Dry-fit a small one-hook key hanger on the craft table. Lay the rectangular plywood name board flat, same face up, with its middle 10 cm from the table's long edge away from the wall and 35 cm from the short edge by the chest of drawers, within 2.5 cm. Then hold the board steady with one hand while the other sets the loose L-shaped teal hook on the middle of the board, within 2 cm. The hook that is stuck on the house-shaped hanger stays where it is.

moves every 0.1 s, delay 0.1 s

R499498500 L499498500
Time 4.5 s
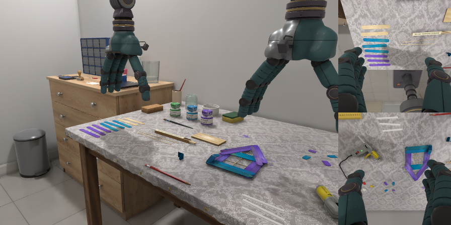C516 R577547402500600499428501569202t500381732i537616735m500616735r463616735e510397336 L453549499500600500572500431202t500620732i537383734m500383734r463383734e393381449

Li500497499r500497499
Li500483493r500483493
Li500472487r500472487
Li500463478r500463478
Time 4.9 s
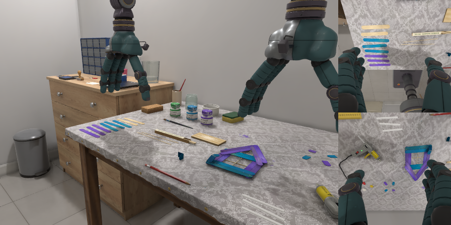C516 R577547402500600499428501569202t500381732i537616735m500616735r463616735e510397336 L453549500500600500572500431202t500620732i537368728m500383734r463368728e393381449

hold
Li500480484r500480484
hold
Li500494495r500494495
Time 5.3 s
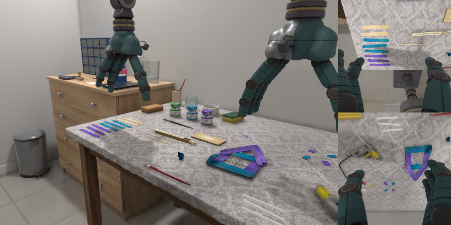C516 R577547402500600499428501569202t500381732i537616735m500616735r463616735e510397336 L453549500500600500572500431202t500620732i537338708m500383734r463338708e393381449

hold
Ri500504499r500504499
Ri500517493r500517493
Ri500528487r500528487
Ri500537478r500537478
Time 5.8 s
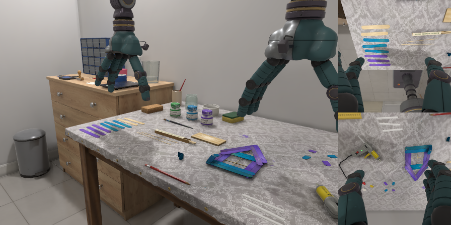C516 R577547402500600499428501569202t500381732i537626731m500616735r463626731e510397336 L453549500500600500572500431202t500619732i537336706m500383734r463336706e393381449

Ri500527482r500527482
Ri500519485r500519485
Ri500510491r500510491
Ri500506495r500506495
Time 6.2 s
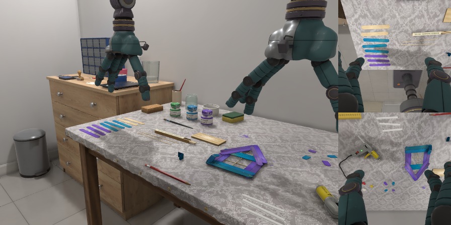C516 R577547402500600499428501569202t500380732i537660710m500616735r463660710e510397336 L453549500500600500572500431202t500619732i537336706m500383734r463336706e393381449

Rt500501500 Lm500501500
R497499501500499500500t500506500m500494500 L498499500t500494500m500506500
R495500505500496500500t500512500m500489500 L497499501t500488500m500512500
R492501511500492500500t500511500m500489500 L495499503t500489500m500512500
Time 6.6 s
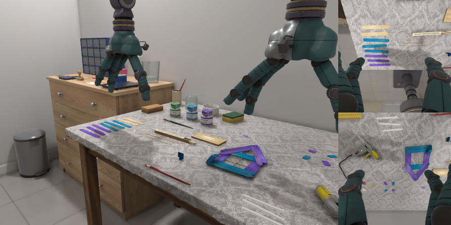C516 R576548403500600499427501568200t500384732i537664706m500613735r463664706e510397336 L453549500500600500572500431200t500616732i537336706m500387735r463336706e392381449

R489502517500487499500t500510499m500489499 L493498505t500491500m500511500
R486504523500483499500t500507499m500489499 L491498507t500493500m500511500
R482506529500481500500t500506500m500489500 L490498508t500494500m500511500
R480507534501481500500t500506500m500488500 L488499510t500494499m500511499
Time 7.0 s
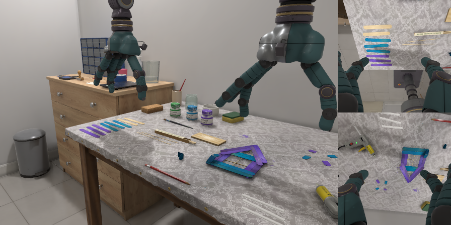C516 R572550411500600499414501551172t500396732i537664706m500597734r463664706e510401341 L450549502500600500572500431173t500604733i537336706m500403735r463336706e390381450

R478509537501481500500t500507500m500487500 L487499512t500493499m500511500
R477509538501481499500t500508500m500488500 L485499513t500492499m500512500
R476509539501481499500t500509500m500488500 L485498513t500491500m500513500
R476509539501481499500t500509500m500488500 L487498511t500491500m500512500
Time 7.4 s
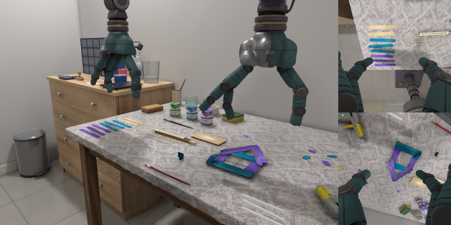C516 R562555428500600499403500522150t500405732i537664706m500582734r463664706e509407350 L444549508500600500572500430150t500596732i537336706m500417735r463336706e387382453

R476509539501481500500t500509500m500488500 L488498510t500491500m500512500
R477509539501481500500t500509500m500488500 L491498508t500491500m500512500
R478509539501481500500t500510500m500488500 L492498506t500490500m500512500
R477509539502481499500t500510500m500488500 L494498504t500490500m500512500
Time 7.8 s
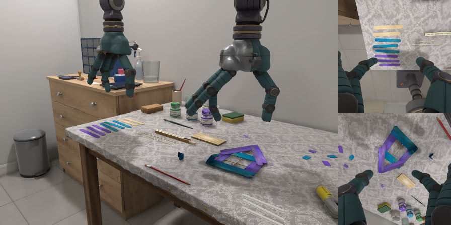C516 R552559446500600499400500492125t500414732i537664706m500568734r463664706e506416362 L440549512501600500572500430126t500586732i537336706m500432734r463336706e384382455

R477510538502481499500t500510500m500488500 L495498503t500489500m500512500
R477510538502481499500t500510500m500488500 Lt500490500m500512500
R478511538501481500500t500510499m500488496 Lt500490500m500512497
R480515535502481500500t500510500m500488489 Lt500490500m500512490
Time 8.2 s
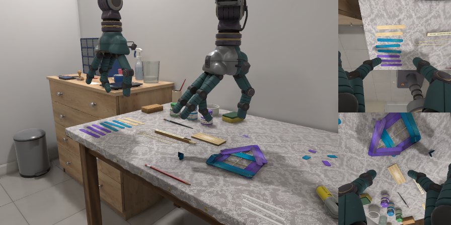C516 R542564463500600499408499462100t500425732i537664706m500553734r463664706e501427373 L438549514501600500572500431100t500574732i537336706m500446734r463336706e384382455

R483520528502481499500t500511500m500491488 Lt500489500m500509489
R488522519502482499500t500512500m500495490 L499498499t500488500
R494522510502483499500t500512500m500497493 L499498499t500488500
R498518503502487499500t500512500 Lt500488500
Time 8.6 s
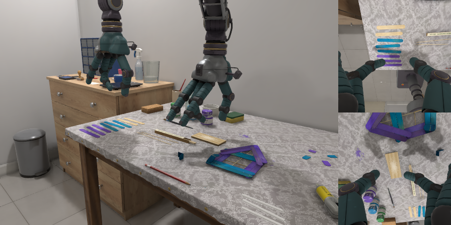C516 R536574474499600498423498436075t500438732i537664706m500541721r463664706e497440381 L438549514500600500572500431076t500562732i537336706m500458723r463336706e384382455

R500512499502492499500t500512494 Lt500488493
R501505498502496499500t500512487 Lt500490491
R500501498t500509489m500500499 Lt500495500i500503503m500507498r500503503
Rt500503504i500496504m500493497r500496504 Lt500498496i500499500m500500499r500499500
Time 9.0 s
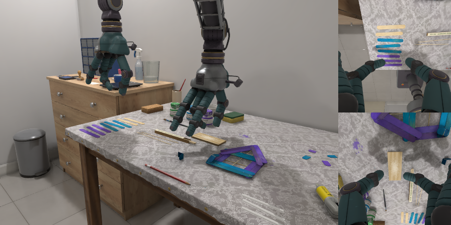C516 R535579475500600500431500428059t500453724i537664706m500540718r463664706e497442381 L438549514500600500572500431062t500548726i537336706m500458723r463336706e384382455

Rt500499500i500500501m500501500r500500501 Lt500498499i500500501m500503499r500500501
Rt500503494m500501500 Lt500491497i500507506m500508498r500507506
Rt500507495i500498502m500494498r500498502 Lt500499496i500501500m500497501r500501500
Rt500500496i500502498m500502501r500502498 Lt500499500i500499499m500501500r500499499
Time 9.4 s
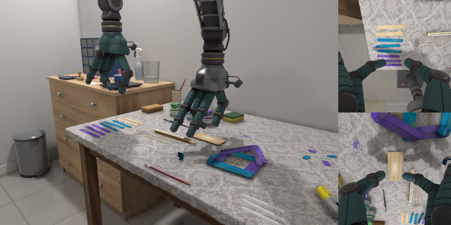C516 R536579475500600500431500428053t500457721i537662709m500539717r463662709e497442381 L438549514500600500572500431052t500544725i537341711m500464721r463341711e384382455

R499496497t500498497r500503497 L500496498t500497499i500498498m500504498r500498498
Rt500498496m500505502 L500496497t500502497i500494494m500496501r500494494
Rt500499496r500504496 Lt500502496i500494494r500494494
R500498498t500500498 Li500490491m500493502r500493494
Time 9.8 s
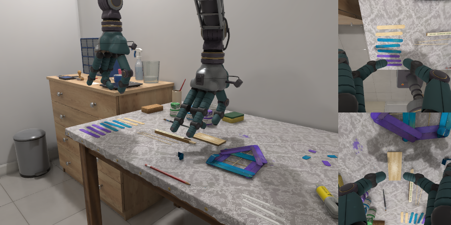C516 R535578475500600500431500428054t500457716i537662709m500540718r463661710e497441380 L438549513500600500572500431052t500543722i537344714m500462721r463344714e384382455

Li500489490
Li500494494r500494494
R499501499r500505495 Li500495495r500495495
R499506498 Lr500495495
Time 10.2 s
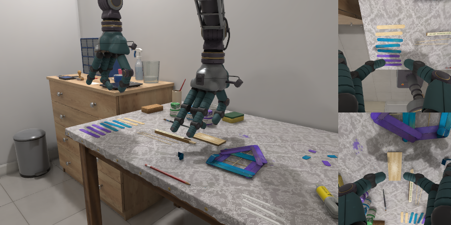C516 R536579475500600500431500428054t500457715i537662709m500540718r463661710e497441381 L438549513500600500572500431059t500545720i537340710m500458723r463340711e384382455

R499515498 Li500496496r500494494
R500523498 Li500496496r500494494
R499524497 Lr500494494
R500519497 Li500496496r500494494
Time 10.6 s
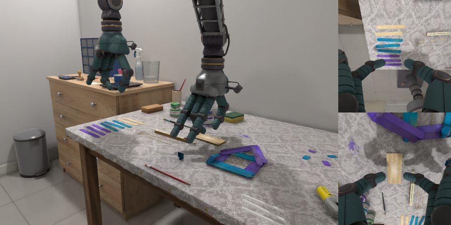C516 R535587474500600499431499428054t500457715i537662709m500540718r463661710e497449382 L438549513500600500572500431060t500545720i537342712m500458723r463341712e384382455

R499512498 Li500496496
R499508499 Li500496496
R499504499 Li500496496
Li500496496r500494494
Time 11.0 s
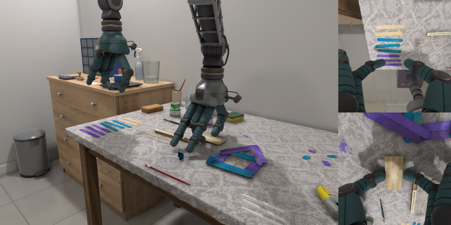C516 R535593474500600500431500428053t500458714i537662709m500540718r463661710e496452382 L438549513500600500572500431059t500545720i537344714m500458723r463342712e384382455

Li500496496
R499500498500500501500 Li500495496
Rt500498501 Lr500493494
Rt500499500m500500498r500503497
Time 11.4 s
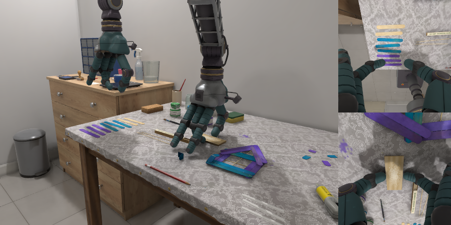C516 R535593474500600501430501428053t500458714i537662709m500540718r463661710e496452382 L438549513500600500572500431059t500545720i537345715m500458723r463342712e384382455

R499501498t500505494m500494493 Li500494494
R499503498t500510494m500489493 Li500494495
R499503498t500510495m500490496 Li500494495
R499501498t500498504i500502498m500501501
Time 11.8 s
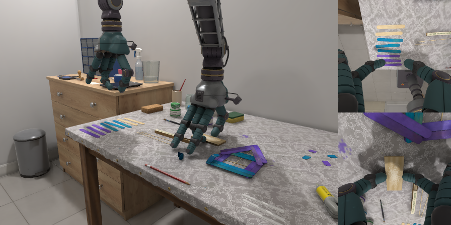C516 R535594474500600500431500428045t500462710i537662709m500536712r463659711e496453382 L438549513500600500572500431059t500545720i537341711m500458723r463336707e384382455

R499502498i500499501m500498500r500501499 Li500497497
Ri500493506r500495504
Ri500491508m500497499r500492506
Rt500500502i500490508r500493506
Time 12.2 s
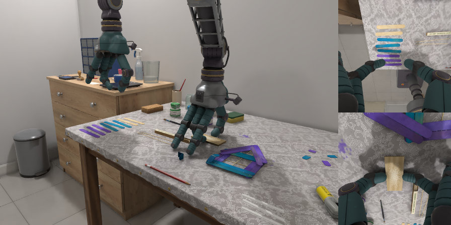C516 R535594474500600500431500428048t500460712i537658713m500536712r463654715e496453382 L438549513500600500572500431059t500545720i537336707m500458723r463335706e384382455

R499501498i500492506r500496503
R499500498t500502497i500495504m500496496r500497502
R499499498i500496503m500497497r500497502
R499498499t500504496m500495498r500497502
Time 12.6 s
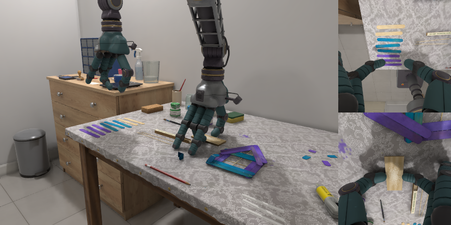C516 R535593474499600500431499428047t500460712i537649719m500535711r463648720e496453383 L438549513500600500572500431059t500545720i537336707m500458723r463335706e384382455

R499495499t500504495m500496499r500495503
R499493499r500495503
R500490499i500498501r500495503
R500486499m500495498r500494503
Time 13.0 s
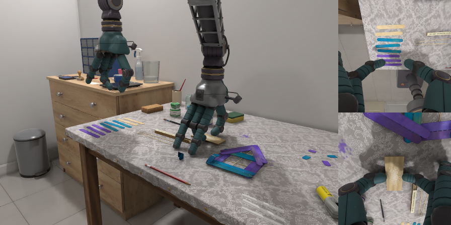C516 R535592474500600500431500428046t500461708i537647721m500535711r463643723e497451382 L438549513500600500572500431059t500545720i537336707m500458723r463335706e384382455

R500483499
R499483498i500497502r500494503
R499485499i500495503r500494503
R499487499i500495503r500494503
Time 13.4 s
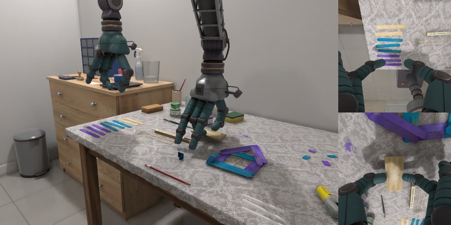C516 R536586474500600501430501428046t500461708i537644722m500535711r463637726e497445381 L438549513500600500572500431059t500545720i537336707m500458723r463335706e384382455

R499491499
Ri500496502
hold
Rt500503499i500496502
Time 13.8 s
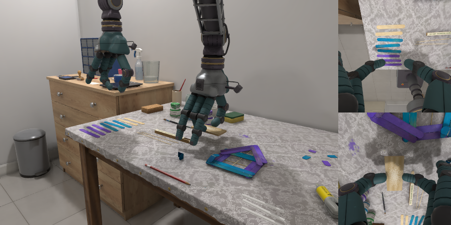C516 R535583474500600500431500428046t500461708i537638726m500535711r463632729e497444381 L438549513500600500572500431059t500545720i537336707m500458723r463335706e384382455

Ri500496502
R497497498
R493496497i500496501
R487493497
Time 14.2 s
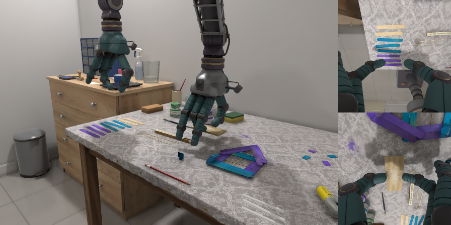C516 R534583474500600500431500428046t500461708i537634728m500535711r463632729e498443380 L438549513500600500572500431059t500545720i537336707m500458723r463335706e384382455

R481492497
R473491496
R467491495
R461492495
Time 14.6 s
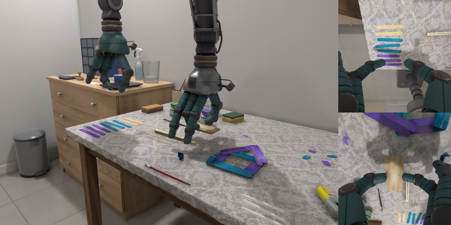C516 R525581473500600501430501428046t500461708i537631728m500535711r463632729e497433379 L438549513500600500572500431059t500545720i537336707m500458723r463335706e384382455

R455494494
R451497494
R451497494
R452498493
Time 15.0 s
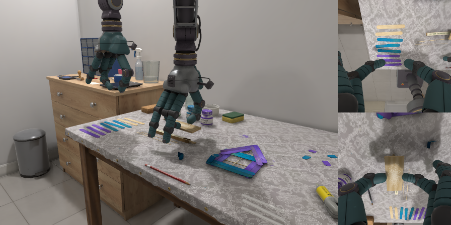C516 R505580471501600501430501428046t500461708i537632728m500535711r463632729e492422381 L438549513500600500572500431059t500545720i537336707m500458723r463335706e384382455

R451497494
R451498494
R452498494
R452499493
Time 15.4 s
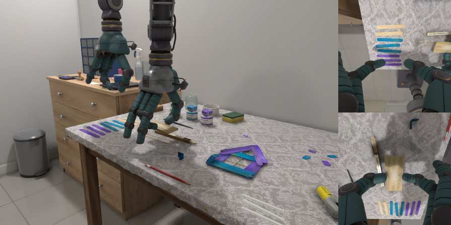C516 R484579469501600501430502429046t500461708i537632728m500535711r463632729e485414385 L438549513500600500572500431059t500545720i537336707m500458723r463335706e384382455

R451500493
R457506494
R465515495
R477521496
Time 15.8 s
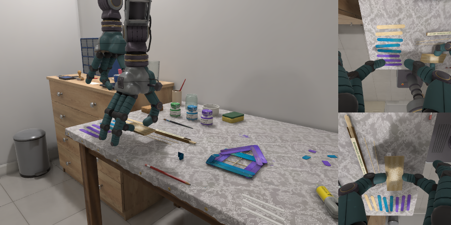C516 R465582466501600501430501428046t500461708i537632728m500535711r463632729e476412391 L438549513500600500572500431059t500545720i537336707m500458723r463335706e384382455

R489523497
R497519499
R499513498
R500508498
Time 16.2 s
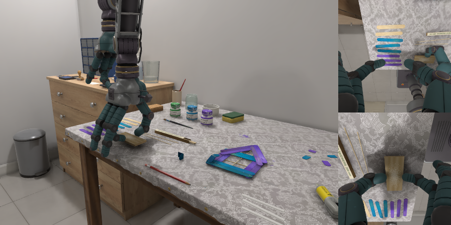C516 R460592466500600500430500428046t500461708i537632728m500535711r463632729e474418395 L438549513500600500572500431059t500545720i537336707m500458723r463335706e384382455

R500505498500500500500
R500502499i500500501m500494497
hold
hold
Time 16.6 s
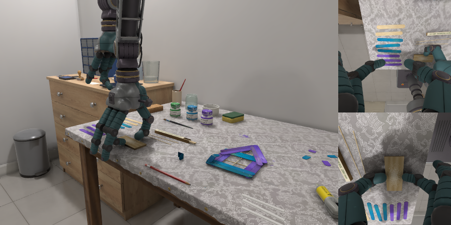C516 R460594466500600500430500428046t500461709i537632728m500535710r463632729e474420395 L438549513500600500572500431059t500545720i537336707m500458723r463335706e384382455

R500498499t500503499m500495498
R500496499t500501500m500498500
R500494499t500500501m500501500
R500492498i500501499
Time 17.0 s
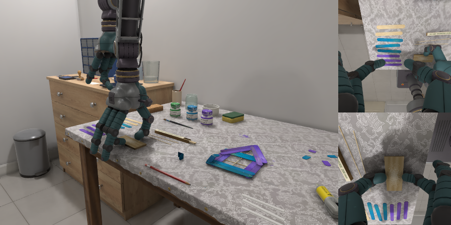C516 R460593466500600500430500428046t500460709i537632729m500535711r463632729e474419395 L438549513500600500572500431059t500545720i537336707m500458723r463335706e384382455

R500491498t500498504m500502501
R500490499t500496508i500508495m500506508r500508496
R500487499t500491519i500519488m500510519r500519489
R500483498t500489519i500524485m500511521r500521486
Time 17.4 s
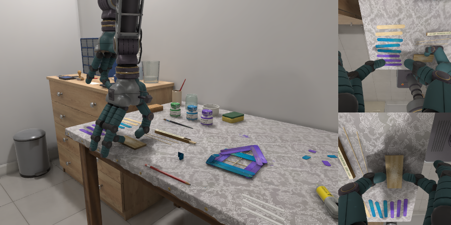C516 R460589466500600500430500428058t500456718i537640724m500542720r463640725e474416394 L438549513500600500572500431059t500545720i537336707m500458723r463335706e384382455

R500479499i500521485r500520486
R500477499t500494506i500513490m500504506r500515489
R500480499t500494503i500507494r500510492
R500486499t500501499i500505496m500501501r500504496
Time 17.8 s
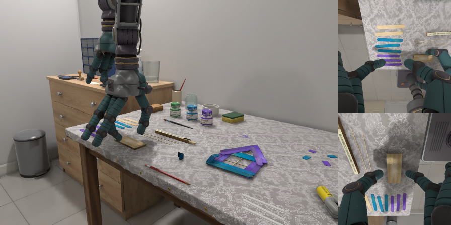C516 R460581466500600501430500428078t500444734i537662709m500550734r463661709e475410391 L438549513500600500572500431059t500545720i537336707m500458723r463335706e384382455

Rr500504497
R500498499r500505495
R500498499r500505496
Rr500501499
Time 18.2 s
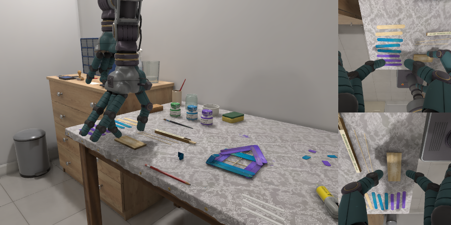C516 R460579466500600500430500428076t500447732i537664707m500550735r463664706e475409391 L438549513500600500572500431059t500545720i537336707m500458723r463335706e384382455

hold
Rt500491503m500510503r500499501
Rt500471506m500530505r500502498
Rt500453504m500549503
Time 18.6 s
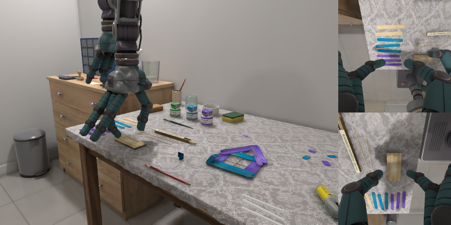C516 R460579466500600500430500428095t500438735i537664707m500562738r463663708e475409391 L438549513500600500572500431059t500545720i537336707m500458723r463335706e384382455

Rt500446498m500548498
Rm500536495r500503497
Rt500478495m500521495
Rt500488497
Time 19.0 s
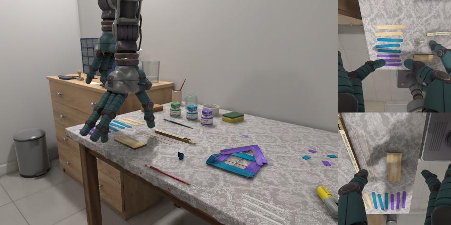C516 R460579466500600500430500428198t500387734i537664707m500613735r463662709e475409391 L438549513500600500572500431059t500545720i537336707m500458723r463335706e384382455

Rt500494498m500504499
Rt500494498
Rt500503499m500498500r500502497
R500497499500504500500t500511499m500492500
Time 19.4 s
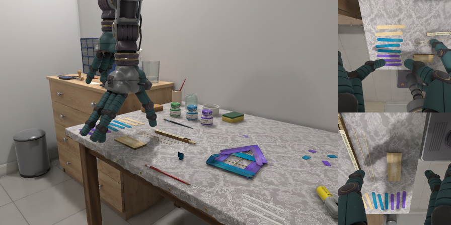C516 R460579466500600500430500428202t500382732i537664707m500616734r463661709e475409391 L438549513500600500572500431059t500545720i537336707m500458723r463335706e384382455

R500494499500509500500t500512500m500488500
R500490499500518500500t500510500m500488500 L500499498500498500500
R500486498500528500500t500508500m500488500 L500499496499496501500
R503483496499536501500m500488500 L501501494497492502500
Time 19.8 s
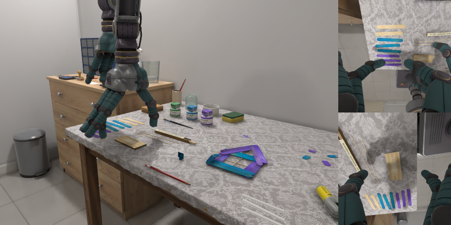C516 R460576466500600500413500451177t500396732i537664707m500601735r463657713e472405391 L438549513500600499574500433059t500545720i537336707m500458723r463335706e384382455

R506481494499540501500t500505500m500489500 L502503493496488504500
R513483490499542501500t500506500m500488500 L503505491494485504500
R518485486499542501500t500507500m500488500 L503507488493483504500
R524489483499542501500t500508499m500488500 L501508487493482504500
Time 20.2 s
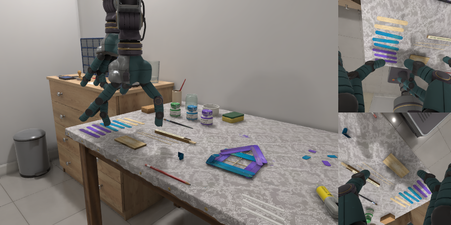C516 R465569462499600501401499514155t500403733i537664707m500586735r463657713e469396388 L439552509495599490587499452059t500545720i537336707m500457723r463335706e390388456

R526492481499542501500t500508499m500488500 L502509485492483504500e507523511
R528496480498542501500t500508499m500488500 L502511483492483503500e504522512
R528497480498542501500t500509500m500488500 L502514481492482502500
R528499480499541500500t500509500m500488500 L502515478492482501500
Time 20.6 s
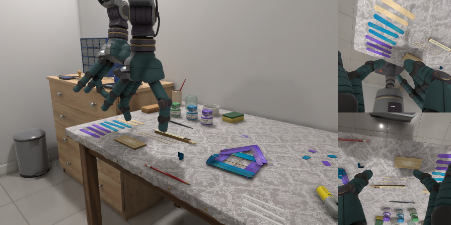C516 R477567455498600502432497573132t500412732i537664707m500572735r463657713e468391385 L440557502495597476598500478059t500545720i537336707m500457723r463335706e392396460

R529499480499541500500t500510500m500488500 L502515478492482500500
R528498480499542500500t500510500m500488500 L502515478491482499500
R528498480499542500500t500511500m500488500 L503515478491482499500
R528499480499541500500t500511500m500488500 L504516479492482498500
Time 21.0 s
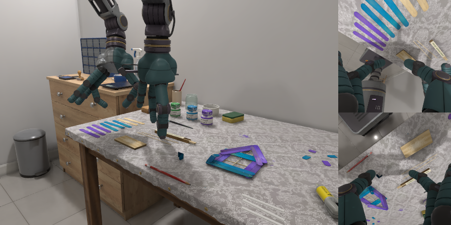C516 R490567446499600504492496600106t500423732i537664707m500558735r463657713e467388383 L441565492503593463600500507059t500545720i537336707m500457723r463335706e391402464

R528500480500541500500t500510500m500488500 L505517479492482497500
R526501480500542499500t500511500m500488500 L505517480492482497500
R524502482499542499500t500512500m500488500e490505510 L506516482492482497500
R520503485499542500500t500512500m500488500e488509514 L507514484492482496500
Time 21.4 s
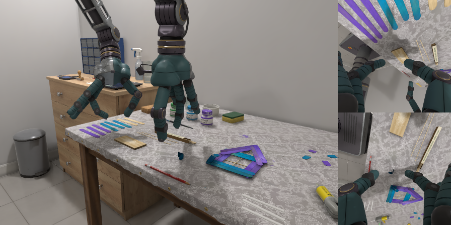C516 R502568438502600504556496583080t500435732i537664707m500543735r463657713e465387384 L445573483517587455594499534059t500545720i537336707m500457723r463335706e386408469

R517506488499541499500t500512500m500488500e487511516 L506514486492482495500
R512508491499538499500t500512500m500488500e486513517 L505512489493482494500
R507509494500533499500t500512500m500495500 L504510491493481494500
R502508497500524499500t500512500m500495500 L504507493494483494500
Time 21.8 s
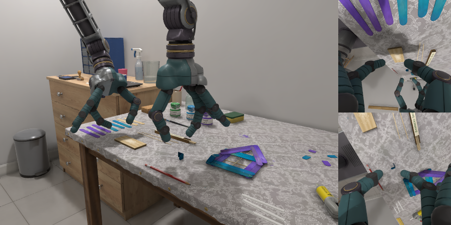C516 R508572435503600502593496536053t500449732i537664707m500530735r463657713e460391390 L448579478536580452580499559059t500545720i537336707m500457723r463335706e376414475

R501505498500515499500t500512500m500498500 L503505494495485494500
R500502498500506499500t500512500 L502503495497489495500
R500500499500501499500t500512500 L501502496498493497500
Rt500501499m500497499r500507494
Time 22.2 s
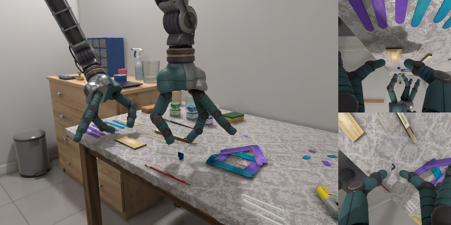C516 R508573434505600501598495521037t500463732i537664707m500528735r463657713e458393392 L450582477549575455569499573059t500545720i537336707m500457723r463335706e367418479

Rt500505498i500497503m500488496r500504496 L500499499500499499500
Rt500504500i500500499m500501500r500507494
Rt500504501i500501499m500503501
Rt500503501i500502498
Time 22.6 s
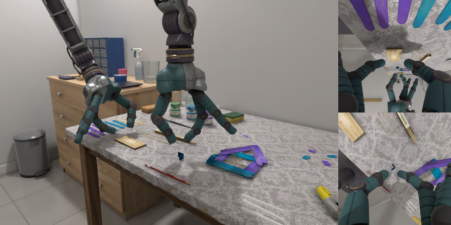C516 R508574435505600501597495522030t500467731i537663708m500525734r463661710e457393393 L450582477550574455568498573059t500545720i537336707m500457723r463335706e365419480

R501501497500501500500t500502499m500497499r500502498 L500500499
R502504496500504500500t500502500m500501500r500501499 L499504498
R502510496500506500500 L498510498
R502516497500506500500 L498514498
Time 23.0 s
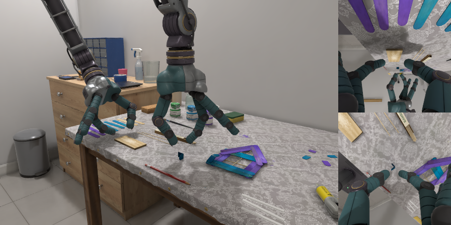C516 R508576434505600500598495517029t500469732i537664707m500526734r463664707e458395394 L449584477550574455568498573059t500545720i537336707m500457723r463335706e366421480

R501518497500506500500 L498514499
R500517498501506500500 L499511499
R500512498501505500500 L500507499
R500509498500503500500 L500504498
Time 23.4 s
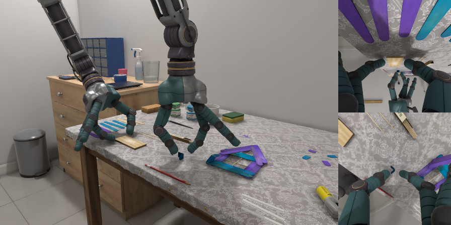C516 R509584433504600500600496508030t500469732i537664707m500527734r463664707e459401396 L449590476550574455568498573059t500545720i537336707m500457723r463335706e366426482

R500506499501501499500 L499501499
R500505500
R500503499 Lt500501501
R500500499500500500500 L499501499
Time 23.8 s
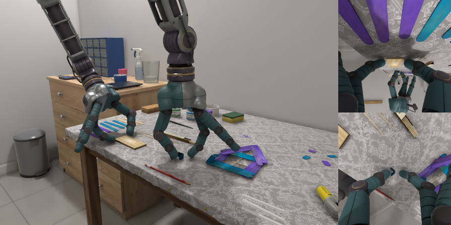C516 R509587433505600500600495507030t500470732i537664707m500527734r463664707e460404397 L449590476550574455568498573059t500545719i537336707m500458722r463335706e366426482

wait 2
Lm500499500
hold
R500499499
hold
Lt500502500
Lt500501500
hold
Rt500501500m500499500 Lt500499499m500501497
Rt500505500m500496500 L500501498t500494491m500507488
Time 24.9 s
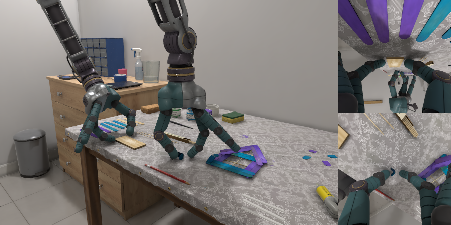C516 R509587433505600500600495507030t500470732i537664707m500527734r463664707e460404397 L449590476550574455568497573059t500545719i537336707m500457722r463335706e366426482

Lt500488489m500512489
Rm500496500 L501501497t500489491m500511493
R500499499t500504500m500496500 L502500498m500508498
Rt500504500m500496500 L502500497t500499501m500502499
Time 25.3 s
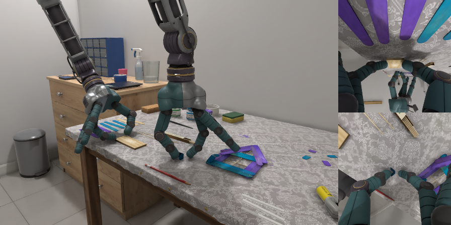C516 R509587433505600500600495507021t500474732i537664707m500523734r463664707e460404397 L449591476550574455568498573041t500536709i537336707m500467712r463335706e366427482

Rt500504500m500496500 L501501497t500505507i500502502m500505497r500502501
Rt500504500m500496500 Lt500502506i500509508m500508496r500507506
Rt500504500m500496500 Lt500500504i500510508m500510496r500510509
Rt500504500m500496500 Lt500498502i500510508m500508497r500510508
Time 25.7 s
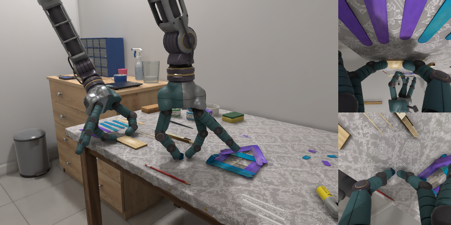C516 R509587433505600500600495507012t500478732i537664707m500519734r463664707e460404397 L450592476550574456568498573045t500540714i537341711m500467711r463340710e366427482

Rt500504500m500496500 L500501499i500510508r500510508
Rt500504500m500496500 Lt500497500i500510507r500510508
Rt500499500m500499500 Li500511507r500511507
Rt500502499i500497502m500496498r500498502 Li500508505r500511507
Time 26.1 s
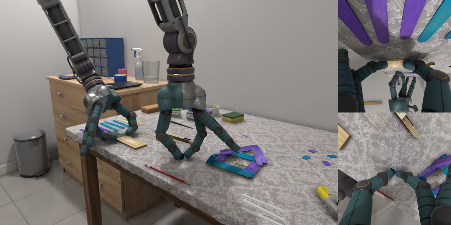C516 R509587433505600500600495507005t500482732i537664707m500516735r463664707e460404397 L450592476550574456568497573045t500540714i537354721m500467711r463352720e366427482

Rt500504498i500490508m500492496r500493506 Li500510506
Rt500506497i500490508m500491496r500490509 Li500511506m500507497r500509505
R500497499t500506498i500490508m500492497r500489509
R500494499i500490507m500495498r500490508 Li500506503r500507504
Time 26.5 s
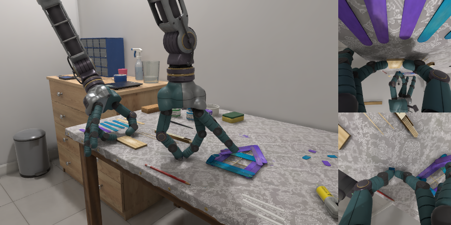C516 R509587433505600500600495507000t500484730i537655714m500511732r463657713e460404397 L450592476550574456568497573045t500540714i537366728m500467711r463364727e366427482

R500491499i500489507r500490508 Li500506503r500506503
R500487499i500489507m500495498r500489507
R500482499i500489507r500493505
R500478499i500489506 Lt500497500i500503501m500507498r500503501
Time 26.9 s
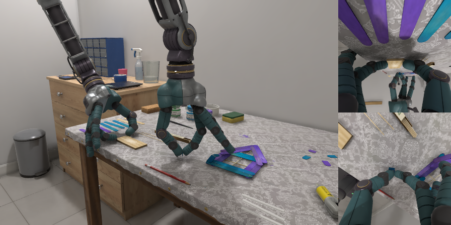C516 R509583434505600500600495507000t500484731i537642722m500510732r463641725e458399396 L450592476550574456568497573045t500540714i537373731m500467711r463371731e366427482

R500477498i500489506
R501480499i500489506 Li500502500m500506498r500503501
R501485499 Li500501500r500503501
R500492499i500494503
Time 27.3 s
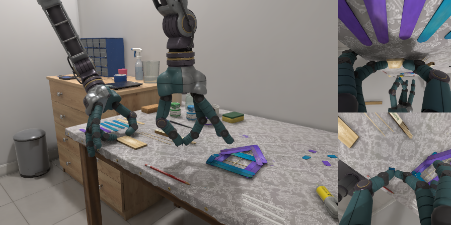C516 R509574434506600501600494507000t500484731i537629730m500510732r463642724e456393394 L450592476550574456568497573045t500540714i537376732m500467712r463374732e366427482

hold
R500499499
hold
hold
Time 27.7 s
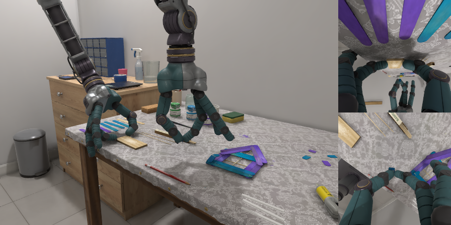C516 R509573434505600500600495507000t500484731i537625732m500510732r463642724e456393394 L450592476550574456568497573044t500540714i537376732m500467712r463376732e366427482

R497498501500501500500
R493498503500503501500
R487498508500505501500
R482499511500507501500
R475498516500508501500
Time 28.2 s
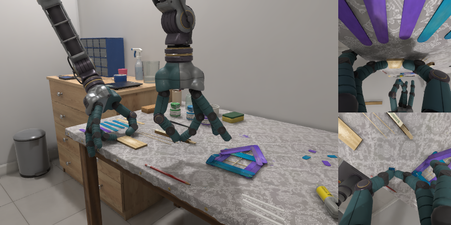C516 R505573436504600500600496501000t500484731i537625732m500510732r463642724e451394396 L450592476550574456568497573044t500539714i537376732m500467712r463376732e366427482

R469498520500507501500
R464498523500507500500
R461498525500508500500
R460498525500508501500
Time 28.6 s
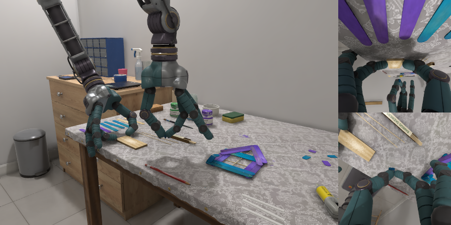C516 R490573446503600499599497489000t500484731i537625732m500510732r463642724e438395402 L450592476550574456568497573044t500539714i537376732m500467712r463376732e366427482

R460498525500507502500
R463501524501507502500
R466503523501507501500e474514512
R472507519501507501500e479516511 L500501498
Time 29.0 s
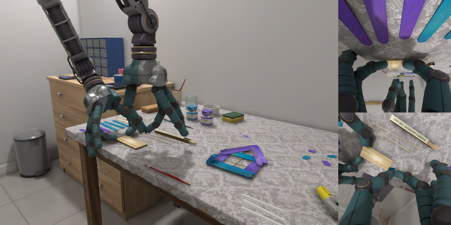C516 R474573457501600499597498477000t500484731i537625732m500510732r463642724e424399406 L450592476550574456568497573044t500539714i537376732m500467712r463376732e366427482

R479510515501507501500e488517509
R488510509502505501500e497515507 L500501498
R494507505502502501500
R498502502
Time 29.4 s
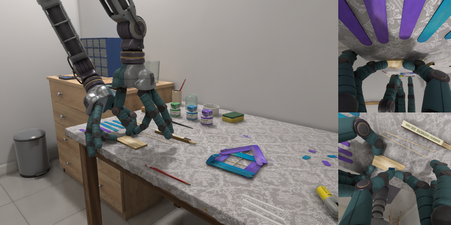C516 R465578464501600499595499468000t500484731i537625732m500510732r463642724e419404409 L450592476550574456568497573044t500539714i537376732m500467712r463376732e366427482

R499500499501500501500
hold
hold
R500501501
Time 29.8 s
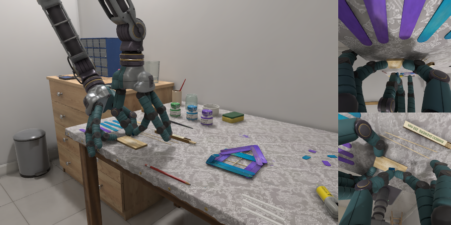C516 R465579464500600500595500468000t500484731i537625732m500510732r463642724e420404409 L450592476550574456568497573044t500539714i537376732m500467712r463376732e366427482

R500504503
R499508503
R499511502 L499501498
R499510501
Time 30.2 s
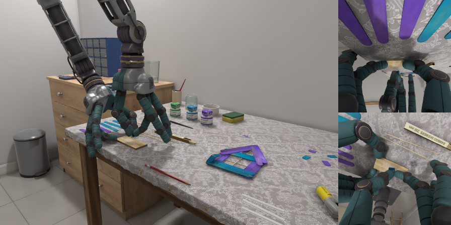C516 R464582466500600500595500468000t500484731i537625732m500510732r463642724e421408411 L450592476550574456568497573044t500539714i537376732m500467712r463376732e366427482

R500506500
R500504499
R500503499
hold
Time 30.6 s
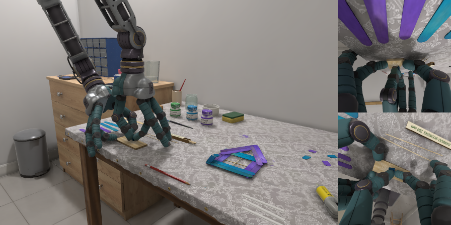C516 R464585466500600500595500468000t500484731i537625732m500510732r463642724e421410411 L450592476550574456568497573044t500539714i537376732m500467712r463376732e366427482

hold
R500499498500501500500t500503499m500496499
Rt500501500m500499500
Rt500499500m500501500
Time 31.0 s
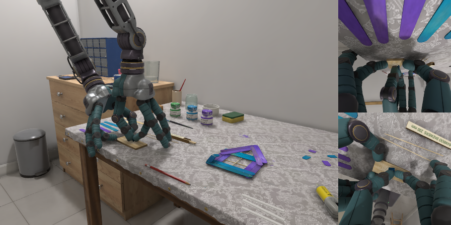C516 R464585466500600500594500467000t500484731i537625732m500511732r463642724e421410411 L450592476550574456568497573044t500539714i537376732m500467712r463376732e366427482

Rt500498500m500501500
Rt500497500m500502500
Rt500497500m500502500
Rt500493500i500507497m500506500r500504497
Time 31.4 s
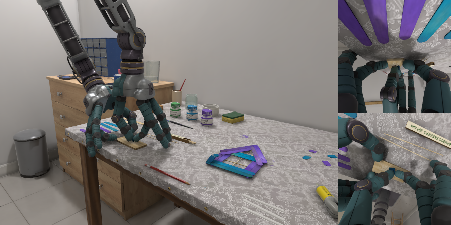C516 R464585466500600500594500467001t500483730i537625732m500513733r463642724e421410411 L450592476550574456568497573044t500539714i537376732m500467712r463376732e366427482

Rt500488501i500521489m500511501r500510493
Rt500487501i500526485r500508494
Rt500488502i500524485m500508502r500516487
Rt500491501i500519486m500504501
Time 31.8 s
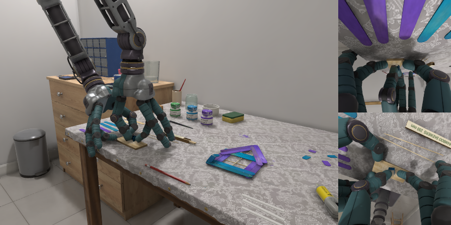C516 R464585466500600500594500467022t500472731i537647720m500523734r463647721e421410411 L450592476550574456568497573044t500539714i537376732m500467712r463376732e366427482

R500497499t500494501i500512490m500503501r500511491
R500496499i500507493m500501500r500513489
R500492499t500504499i500503497m500496499r500510492
R500487499t500508498i500499500m500492497r500503498
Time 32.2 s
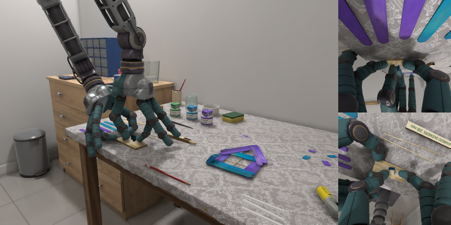C516 R464585466500600500594500467031t500466732i537658712m500525734r463657713e421409411 L450592476550574456568497573044t500539714i537376732m500467712r463376732e366427482

R501480499t500505500i500507494m500501501r500505495
R502476498t500501500i500507493m500501500r500503497
R504475498t500500501i500510491m500506502r500506494
R504478497
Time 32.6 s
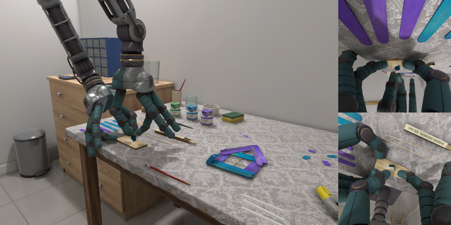C516 R465576466500600501594500467024t500471731i537661710m500523734r463659711e420402408 L450592476550574456568497573044t500539714i537376732m500467712r463376732e366427482

R503483498
R502489498r500506494
R502494499
hold
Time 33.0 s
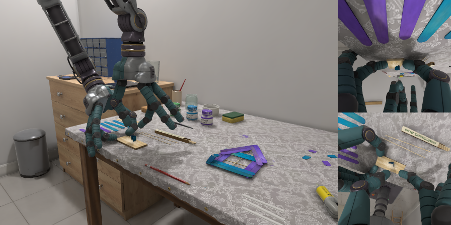C516 R466570465500600500594500467026t500471732i537664706m500526735r463659711e420399407 L450592476550574456568497573044t500539714i537376732m500467712r463376732e366427482

hold
hold
R501497497t500497500m500503500 L499500499t500499500m500505498
R503495496t500492500m500509500 L499499499t500498499m500502500
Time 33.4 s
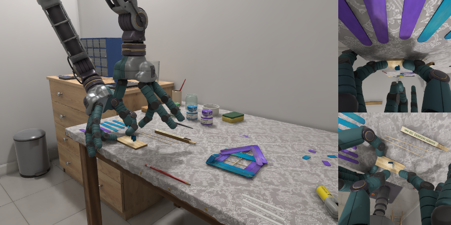C516 R466570465500600500594500467026t500471732i537664706m500526735r463659711e420399407 L450592476550574456568497573044t500539714i537376732m500467712r463376732e366427482

R506493493t500486500m500514500 L498498500t500501500m500499500
R509491491t500486500m500514500 L497496501t500502500m500498500
R511489488 L496494502t500503500m500498500
R513486486 L496492502t500503500i500497499m500497500r500497499
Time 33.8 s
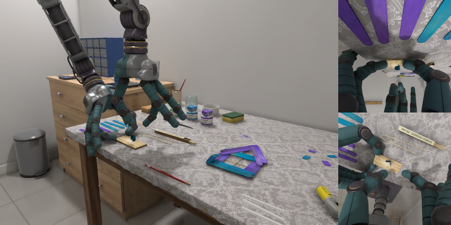C516 R469567463500600500594500467054t500458732i537664706m500540735r463659711e422396405 L449591476550574456568498573047t500541714i537376732m500466712r463376732e366426482

R516484483 L495487503t500505503i500480490m500493507r500480489e495495500
R518483481 L494481505t500507511i500478488m500494514r500474485
R519482481 L491474509t500507515i500478487m500494516r500471481
R518482481499500500500 L487469511i500479485r500479485
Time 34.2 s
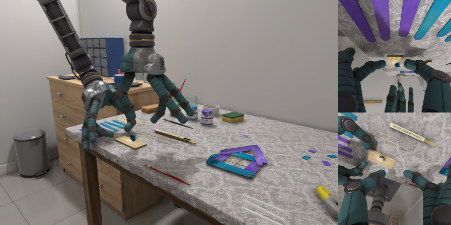C516 R476561456500600501594500467059t500455732i537664706m500542735r463659711e427388400 L446585479550574456568498573061t500547721i537357723m500458723r463355721e363420481

R517484482 L483465515i500483487m500495507r500486490
R514486485 L480463518t500499501i500488490m500496504r500492494
R511488488 L481467518t500498499
R509490490 L485473514r500499499
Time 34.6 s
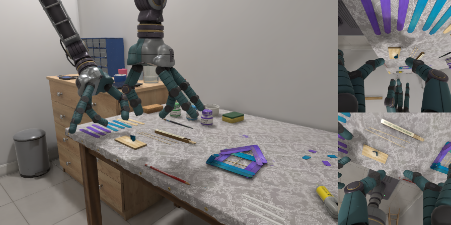C516 R483555449500600500594500467059t500455732i537664706m500543735r463659711e431383396 L439570486550575456568497574071t500551731i537338708m500452732r463336707e358409478

R507494492 L490482509t500500499i500499499
R505495495 L493488505t500501500
L497494502r500497497
hold
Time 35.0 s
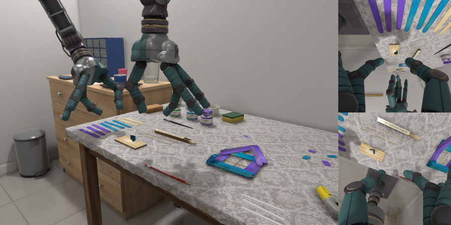C516 R486553446500600500594500467059t500455732i537664706m500543735r463659711e432382395 L434564490550574456568498573070t500550729i537336707m500452733r463339710e356405477

hold
hold
hold
hold
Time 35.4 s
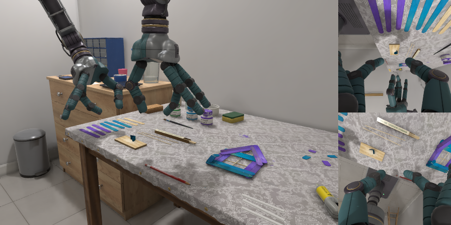C516 R486553446500600500594500467059t500455732i537664706m500543735r463659711e432382395 L434564490550574455568498573070t500550730i537336707m500452733r463339709e356406477

hold
hold
hold
hold
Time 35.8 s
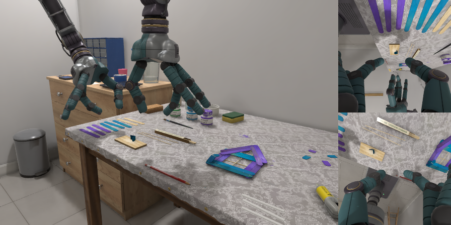C516 R486553446500600500594500467059t500455732i537664706m500543735r463659711e432382395 L434564490550574455568498573070t500550730i537336707m500452733r463339709e356406477

hold
hold
hold
hold
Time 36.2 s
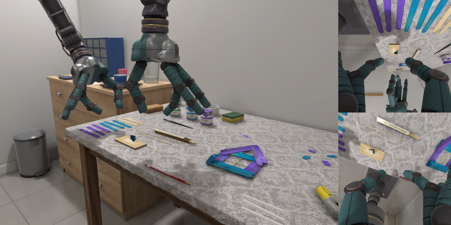C516 R486553446500600500594500467059t500455732i537664706m500543735r463659711e432382395 L434564490550574455568498573070t500550730i537336707m500452733r463339709e356406477

done
